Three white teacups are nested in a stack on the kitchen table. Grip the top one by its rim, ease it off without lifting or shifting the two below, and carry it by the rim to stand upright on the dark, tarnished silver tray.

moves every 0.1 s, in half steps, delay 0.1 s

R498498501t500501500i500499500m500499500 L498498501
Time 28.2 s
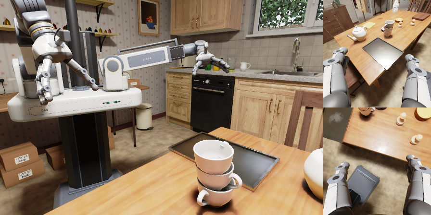C516 R443526370542589483456503410126t500425646i512574647m488574647e404481400 L556520466505545411401515502126t500575645i512426647m488426647e529498517

R512498496499500498500t500509500i500491500m500491500
R531498488499502496500t500512500i500488500m500488500
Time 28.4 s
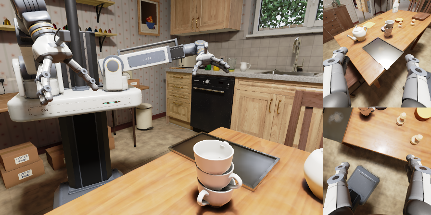C516 R444526370542589483456503410126t500426646i512573647m488573647e404481400 L556520466505545411401515502126t500575645i512426647m488426647e529498517

R555500479498504491500t500511500i500489500m500489500
R571502474499506488500t500508499i500490499m500490499
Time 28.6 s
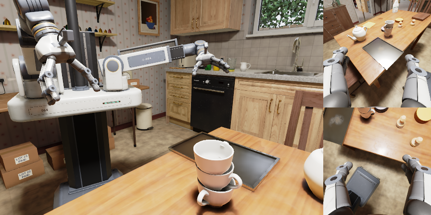C516 R448526368543588482456503410112t500435646i512563647m488563647e406481399 L556520466505545411401514502126t500575645i512426647m488426647e529498517

R586502470497506487500t500506500i500489500m500489500
R596502467497506487500t500506500i500489500m500489500
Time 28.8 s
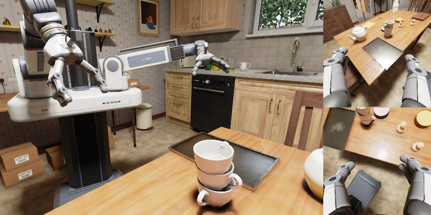C516 R456527365546587481454505411101t500440646i512558647m488558647e411482397 L556520466505545411401514502126t500575645i512426647m488426647e529498517

R602504465496506485500t500506500i500488500m500488500
R603506462496506485500t500507500i500489500m500489500
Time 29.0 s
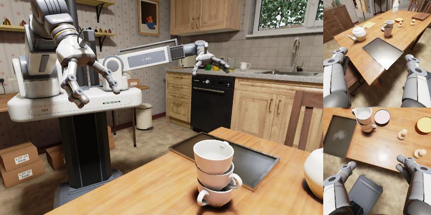C516 R466527362549584479452506412091t500443646i512551647m488551647e418483394 L556520466505545411401515502126t500575645i512426647m488426647e529498517

R603508462498506484500t500508500i500489500m500489500
R603510462498508484500t500508500i500488500m500488500
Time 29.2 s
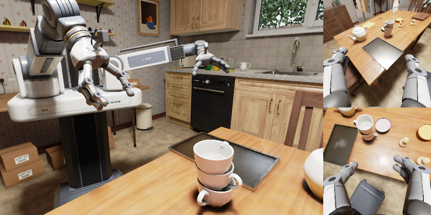C516 R477528358553582477451507413080t500447646i512544647m488544647e425484391 L556520466505545411401515502126t500575645i512426647m488426647e529498517

R601512464495508484500t500509500i500488500m500488500
R601518464495506484500t500509500i500488500m500488500
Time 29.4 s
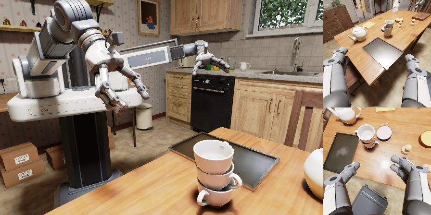C516 R487530354556579475449509415068t500452646i512537647m488537647e433486388 L556520466505545411401515502126t500575645i512426647m488426647e529498517

R598522463495506484500t500509500i500494500m500494500
R596526463498508484500t500511500i500494500m500494500
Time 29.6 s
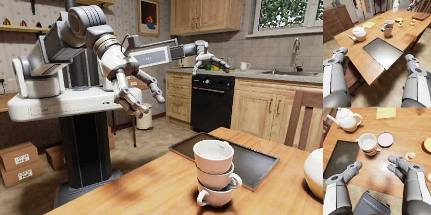C516 R498532350560575472448510415056t500458646i512530647m488530647e441489385 L556520466505545411401515502126t500575645i512426647m488426647e529498517

R586532467497508487500t500512500i500496500m500496500
R573536470497506487500t500512500i500496500m500496500
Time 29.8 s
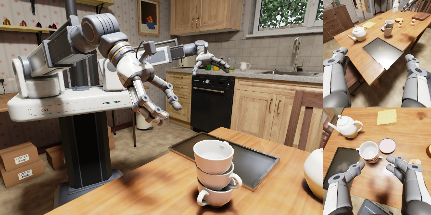C516 R507535347563572470446513417047t500464646i512528647m488528647e448493383 L556520466505545411401514502126t500575645i512426647m488426647e529498517

R554538478497504490500t500506498i500493498m500493498
R536536484498504491500t500504500i500499500m500499500
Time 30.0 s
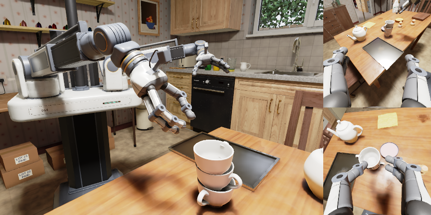C516 R515539344565569468445514418038t500471646i512526647m488526647e455497380 L557521466505545411401514502126t500575645i512426647m488426647e529498517

R519524492498502494500t500502500
R508510497
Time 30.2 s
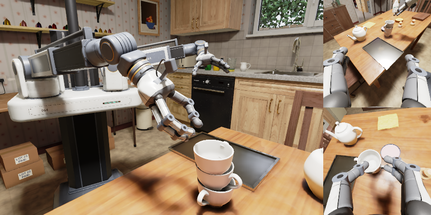C516 R518543343566568467444515418034t500473645i512523646m488523646e458501379 L557521466505545411401514502126t500575645i512426647m488426647e529498517

hold
hold
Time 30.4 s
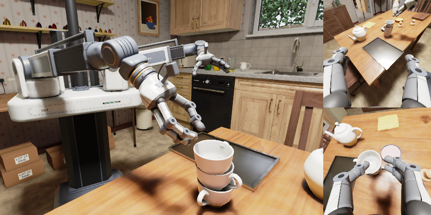C516 R519543342567567467445515418034t500474646i512525647m488525647e459503379 L556520466505545411401514502126t500575645i512426647m488426647e529498517

hold
hold
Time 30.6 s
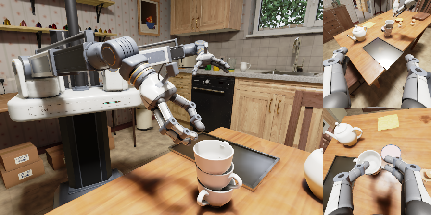C516 R519543342567567467445515418034t500474646i512525647m488525647e459503379 L556521466505545411401514502126t500575645i512426647m488426647e529498517

R497496500
R494494499
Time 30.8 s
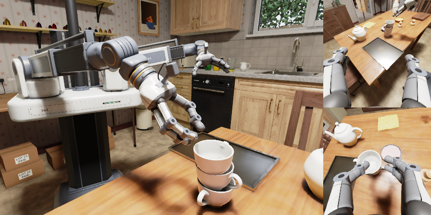C516 R519543342567567467445515418034t500474646i512525647m488525647e459503379 L556521466505545411401514502126t500575645i512426647m488426647e529498517

hold
hold
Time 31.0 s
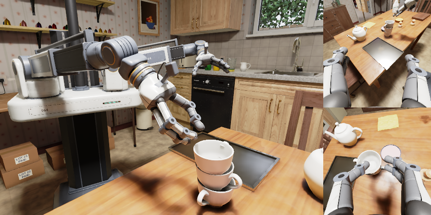C516 R518543342567567467444515418034t500474646i512525647m488525647e458503379 L557521466505545411401514502126t500575645i512426647m488426647e529498517

hold
R508510494t500505500i500495500m500495500
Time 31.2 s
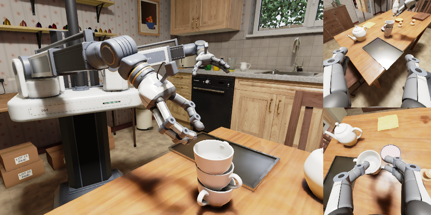C516 R518543342567567467444515418034t500474646i512525647m488525647e458503379 L556521466505545411401514502126t500575645i512426647m488426647e529498517

R516524485
R522542480t500505500i500494500m500494500
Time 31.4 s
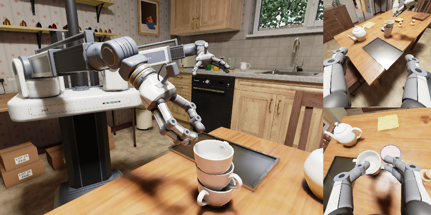C516 R519545341567567467444515418030t500476646i512523647m488523647e459503379 L556520466505545411401514502126t500575645i512426647m488426647e529498517

R522548483500500497500t500503499i500497499m500497499
R517550489t500510497i500492498m500492498
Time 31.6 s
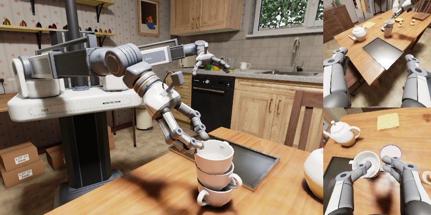C516 R522549339567567467444515418024t500479645i512520647m488520647e461507377 L556521466505545411401514502126t500575645i512426647m488426647e529498517

R512544493t500503499i500498499m500498499
R506536495t500505499i500495499m500495499
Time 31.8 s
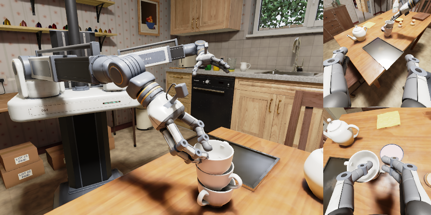C516 R524555338567566467445515418016t500484644i512516646m488516646e463512375 L557521466505545411401514502126t500575645i512426647m488426647e529498517

R503524498t500496502i500503501m500503501
R500512500
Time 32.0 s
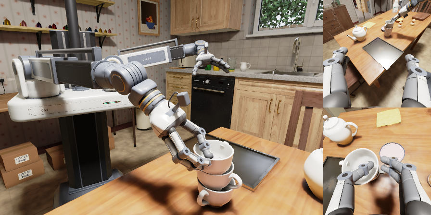C516 R525558338567566467445515418013t500485644i512515645m488515645e464515375 L557521466505545411401514502126t500575645i512426647m488426647e529498517

Ri500503501m500503501
hold
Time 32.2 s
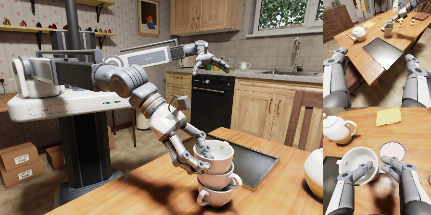C516 R525559338567566467445515418019t500482645i512518646m488518646e464517374 L557521466505545411401514502126t500575645i512426647m488426647e529498517

hold
Rt500505500i500495500m500495500
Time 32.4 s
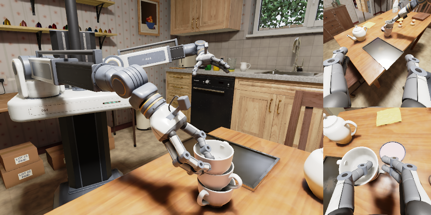C516 R525559338567566467445515418020t500481646i512518646m488518646e464517374 L557521466505545411401514502126t500575645i512426647m488426647e529498517

hold
Rt500505500i500495500m500495500
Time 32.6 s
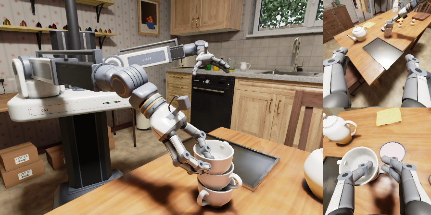C516 R525559338567566467445515418016t500483646i512516647m488516647e464517374 L557521466505545411401514502126t500575645i512426647m488426647e529498517

Rt500505500i500495500m500495500
Rt500505500i500495500m500495500
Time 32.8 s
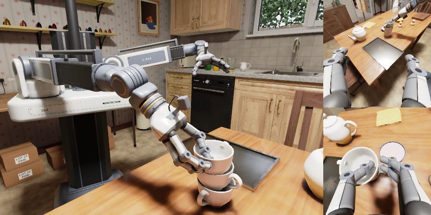C516 R525559338567566467445515418010t500486646i512513647m488513647e464517374 L557521466505545411401514502126t500575645i512426647m488426647e529498517

Rt500505500i500495500m500495500
Rt500505500i500495500m500495500
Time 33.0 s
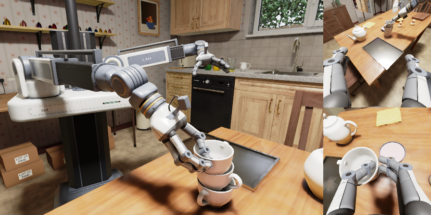C516 R525559338567566467445515418004t500489646i512510647m488510647e464517374 L557521466505545411401514502126t500575645i512426647m488426647e529498517

Rt500503500i500495500m500495500
Rt500505498i500496499m500497499
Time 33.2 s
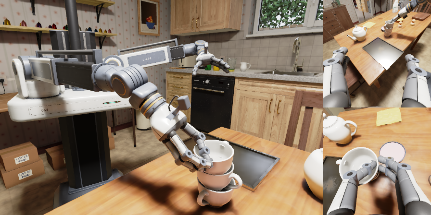C516 R525559338567566467445515418001t500491646i512509647m488508647e464517374 L557521466505545411401514502126t500575645i512426647m488426647e529498517

Rt500514492i500489494m500491495
Rt500523486i500483490m500485491
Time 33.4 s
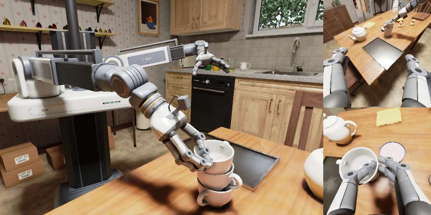C516 R525559338567566467445515418000t500491646i512508647m488507647e464517374 L556521466505545411401514502126t500575645i512426647m488426647e529498517

Rt500524485i500482490m500483491
Rt500523486i500481490
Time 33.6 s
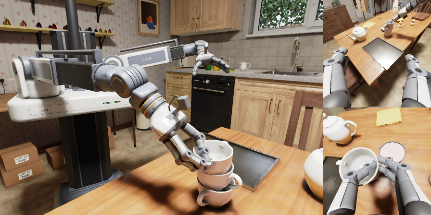C516 R525559338567566467445515418000t500493645i512507646m488506646e464517374 L557521466505545411401514502126t500575645i512426647m488426647e529498517

hold
R498490501502500499500m500483491
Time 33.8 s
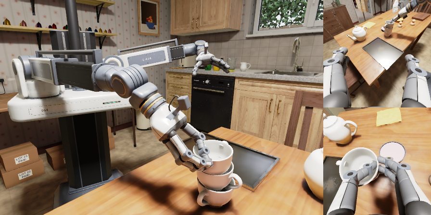C516 R525559338567566467445515418000t500493645i512507646m488506646e464517374 L557521466505545411401514502126t500575645i512426647m488426647e529498517

R498480501503500498500
R500468503503500498500
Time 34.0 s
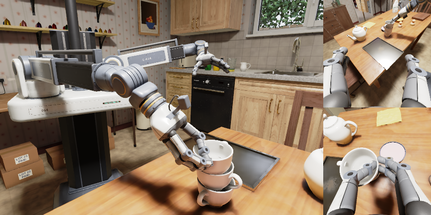C516 R525559338568566467445516418000t500493645i512507646m488507646e464517374 L557521466505545411401514502126t500575645i512426647m488426647e529498517

R500458503503500498500
R500450503i500483492m500481491
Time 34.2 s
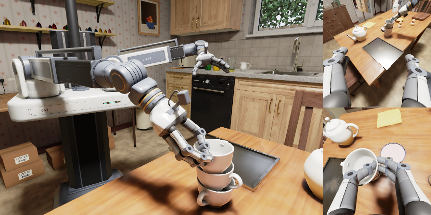C516 R525556338568566468445517418000t500493645i512506646m488507646e464514374 L557521466505545411401514502126t500575645i512426647m488426647e529498517

R498448501502500499500
R498466501
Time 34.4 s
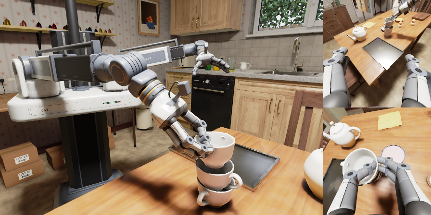C516 R525551338568566468445518419000t500493645i512506646m488507646e464511374 L557521466505545411401514502126t500575645i512426647m488426647e529498517

R498484501
hold
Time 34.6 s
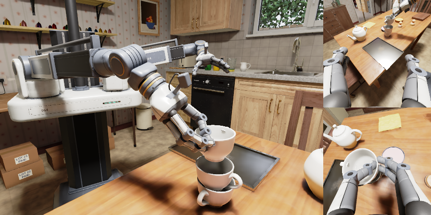C516 R525548338568566469445518419000t500493645i512506646m488507646e464507374 L557521466505545411401514502126t500575645i512426647m488426647e529498517

hold
R507494522500498500500
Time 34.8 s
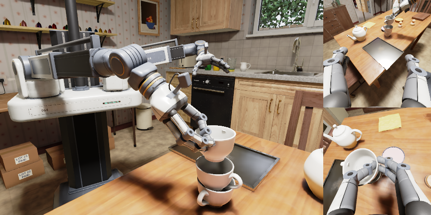C516 R525548338568566469445518419000t500493645i512506646m488507646e464507374 L557521466505545411401514502126t500575645i512426647m488426647e529498517

R517490545500496500500
R529488569501492502500
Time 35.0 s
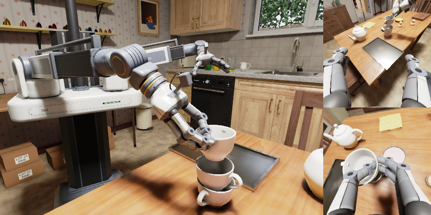C516 R526548341568566469446518418000t500493645i512506646m488507646e464507375 L556521466505545411401514502126t500575645i512426647m488426647e529498517

R533488581501490502500
R540492593501488502500
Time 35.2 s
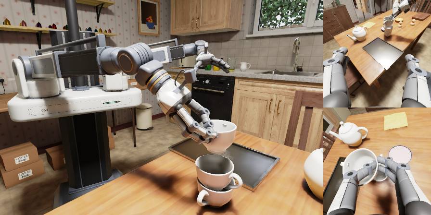C516 R530547348569567471448518417000t500493645i512506646m488507646e466506380 L557521466505545411401514502126t500575645i512426647m488426647e529498517

R544496601500486503500
R546504604500484503500
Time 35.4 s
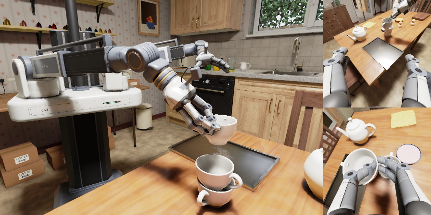C516 R534546358569567474451518415000t500493645i512506646m488507646e469505386 L557521466505545411401514502126t500575645i512426647m488426647e529498517

R543512603501482504500
R544528601502482503500
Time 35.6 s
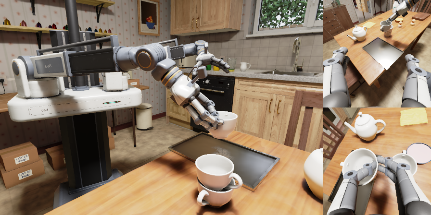C516 R539547368570568478456517412000t500493645i512506646m488507646e473505393 L557521466505545411401514502126t500575645i512426647m488426647e529498517

R542542595502482503500
R536562581500484503500
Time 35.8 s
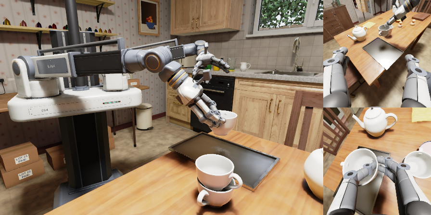C516 R543551378570569483461517409000t500493645i512506646m488507646e477507399 L557521466505545411401514502126t500575645i512426647m488426647e529498517

R528574565500486503500
R519580546501490502500
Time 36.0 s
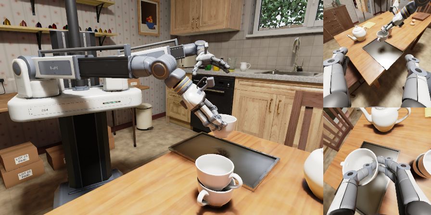C516 R547558386570570486466516407000t500493645i512506646m488507646e480512404 L557521466505545411401514502126t500575645i512426647m488426647e529498517

R511574530
R504562515500498500500 L497496500
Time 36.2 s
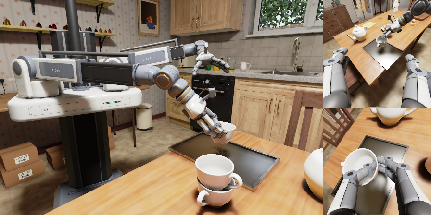C516 R549566391570571489469516406000t500493645i512506646m488507646e483519407 L557521466505545411401514502126t500575645i512426647m488426647e529498517

R499548506
R498534501
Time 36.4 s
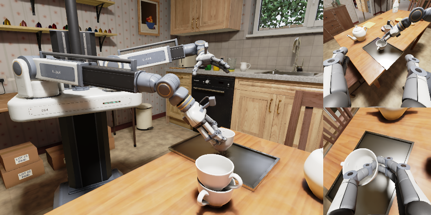C516 R549573392570571489469515406000t500493645i512506646m488507646e483524409 L557520466505545411401514502126t500575645i512426647m488426647e529498517

R498520501
R497512500
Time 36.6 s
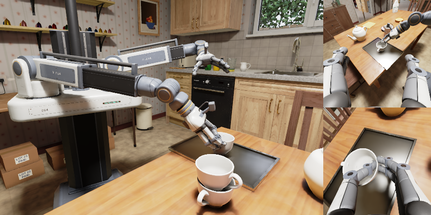C516 R549576392570571489469515406000t500493645i512506646m488507646e483528409 L557520466505545411401514502126t500575645i512426647m488426647e529498517

R497504500
hold
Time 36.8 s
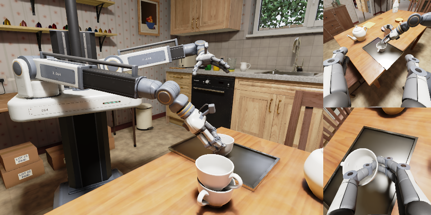C516 R549577392570571489469515406000t500493645i512506646m488507646e484529409 L557520466505545411401514502126t500575645i512426647m488426647e529498517

R497498500
hold
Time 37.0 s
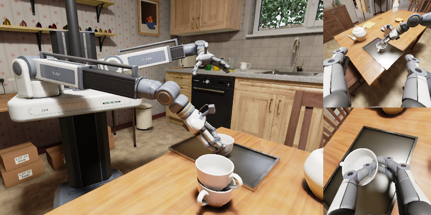C516 R549578392570571489469515406000t500493645i512506646m488507646e484530409 L557520466505545411401514502126t500575645i512426647m488426647e529498517

hold
Rt500517491i500487494m500485493
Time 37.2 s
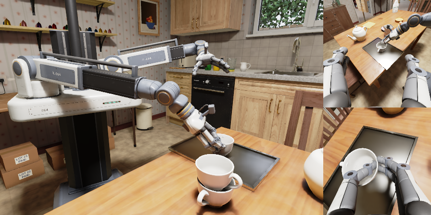C516 R549578392570571489469516406000t500493645i512506646m488507646e483530409 L557520466505545411401514502126t500575645i512426647m488426647e529498517

Rt500506497i500495498m500495498
Rt500499500i500501500m500501500
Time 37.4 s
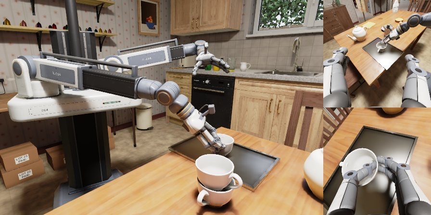C516 R549578392570571489469516406000t500492645i512506646m488507646e483530409 L557520466505545411401514502126t500575645i512426647m488426647e529498517

Rt500498500i500502500m500502500
Rt500498500i500504500m500503500
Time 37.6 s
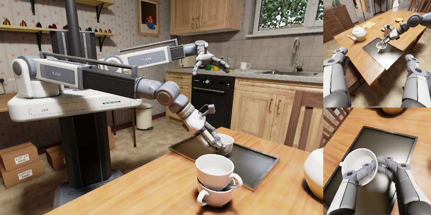C516 R549578392570571489469516406000t500490645i512507646m488508646e483530409 L557520466505545411401514502126t500575645i512426647m488426647e529498517

Rt500497500i500504500m500504500
Rt500487499i500512500m500512500
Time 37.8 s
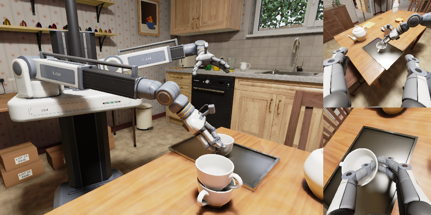C516 R549578392570571489469516406004t500489645i512510646m488510646e483530409 L557520466505545411401514502126t500575645i512426647m488426647e529498517

Rt500486500i500514500m500513500
hold
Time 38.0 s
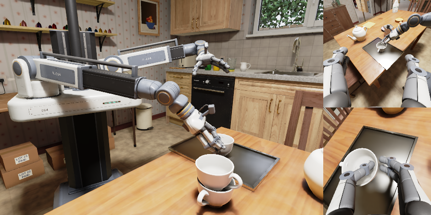C516 R549578392570571489469516406015t500483645i512515646m488515646e483530409 L557520466505545411401514502126t500575645i512426647m488426647e529498517

Ri500506501
Rm500503500
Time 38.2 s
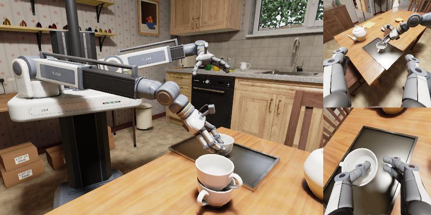C516 R549578392570571489469516406029t500476645i512522646m488522646e483530409 L557520466505545411401514502126t500575645i512426647m488426647e529498517

hold
R498494501
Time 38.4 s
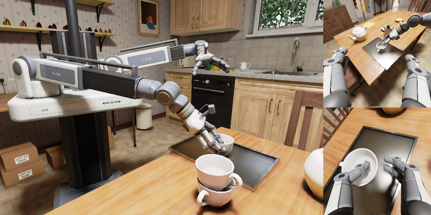C516 R549578392570571489469516406031t500475645i512523647m488523646e483530409 L557520466505545411401514502126t500575645i512426647m488426647e529498517

R496482501
R493468501
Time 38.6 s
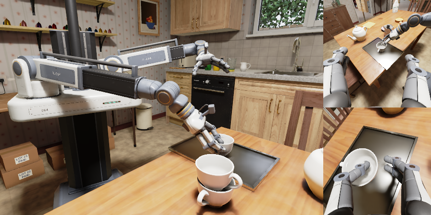C516 R549577392570571489469516406032t500475645i512523647m488524646e483530409 L557520466505545411401514502126t500575645i512426647m488426647e529498517

R486452501
R477442503
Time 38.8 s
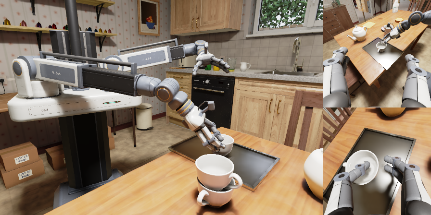C516 R549574392570571489469516406032t500475645i512523647m488524646e483527409 L557520466505545411401514502126t500575645i512426647m488426647e529498517

R465432504
R457428506
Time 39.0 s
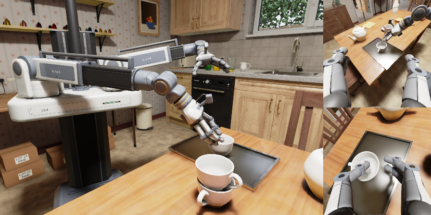C516 R546568393570571489469516406032t500475645i512523647m488524646e481523409 L557520466505545411401514502126t500575645i512426647m488426647e529498517

R455430507
R455438507
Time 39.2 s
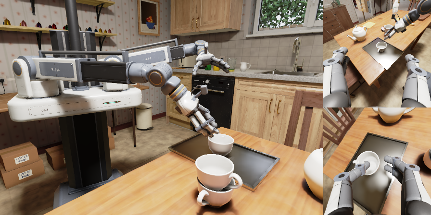C516 R542561393570571489469516406032t500475645i512523647m488524646e477517410 L557520466505545411401514502126t500575645i512426647m488426647e529498517

R459452507
R467462506
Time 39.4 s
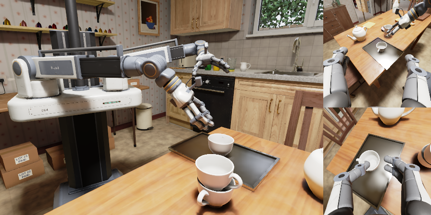C516 R538555394570571489469516406032t500475645i512523647m488524646e473512411 L557520466505545411401514502126t500575645i512426647m488426647e529498517

R481478502
hold
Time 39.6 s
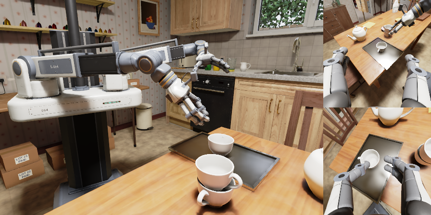C516 R535552394570571489469516406032t500475645i512523647m488524646e469509412 L556520466505545411401514502126t500575645i512426647m488426647e529498517

R497498500
hold
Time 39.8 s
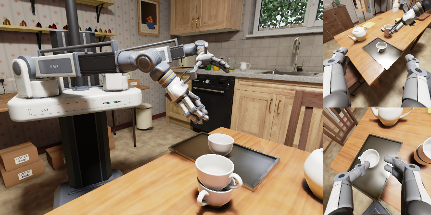C516 R535551394570571489469516406032t500475645i512523647m488524646e469508412 L557520466505545411401514502126t500575645i512426647m488426647e529498517

hold
hold
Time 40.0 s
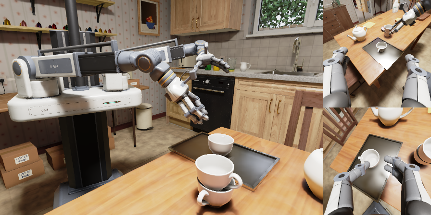C516 R534551394570571489469516406032t500475645i512523647m488524646e469508412 L557520466505545411401514502126t500575645i512426647m488426647e529498517

hold
hold
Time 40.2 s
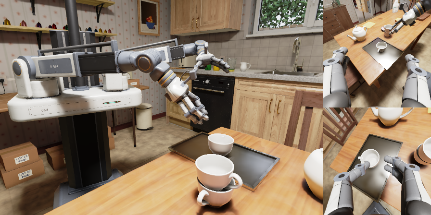C516 R534551394570571489469516406032t500475645i512523647m488524646e469508412 L557520466505545411401514502126t500575645i512426647m488426647e529498517

hold
hold
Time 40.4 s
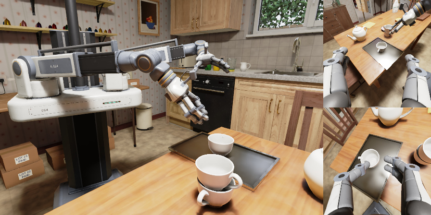C516 R534551394570571489469516406032t500475645i512523647m488524646e469508412 L557520466505545411401514502126t500575645i512426647m488426647e529498517

hold
hold
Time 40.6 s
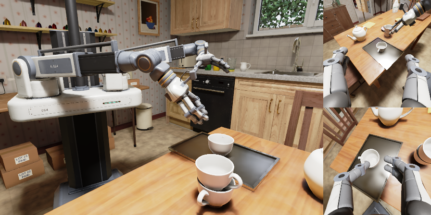C516 R535552394570571489469516406032t500475645i512523647m488524646e469508412 L557520466505545411401514502126t500575645i512426647m488426647e529498517

hold
hold
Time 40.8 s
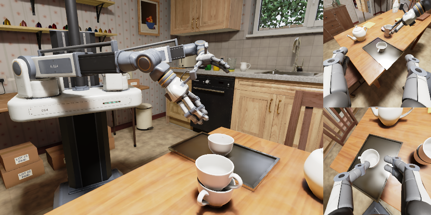C516 R534552394570571489469516406032t500475645i512523647m488524646e469508412 L557520466505545411401514502126t500575645i512426647m488426647e529498517

hold
hold
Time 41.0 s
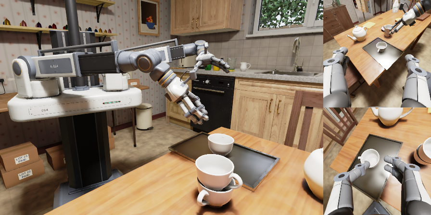C516 R534552394570571489469516406032t500475645i512523647m488524646e469508412 L557520466505545411401514502126t500575645i512426647m488426647e529498517

hold
hold
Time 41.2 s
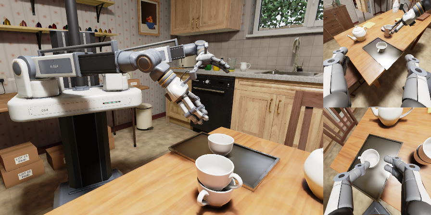C516 R535552394570571489469516406032t500475645i512523647m488524646e469508412 L557520466505545411401514502126t500575645i512426647m488426647e529498517

done
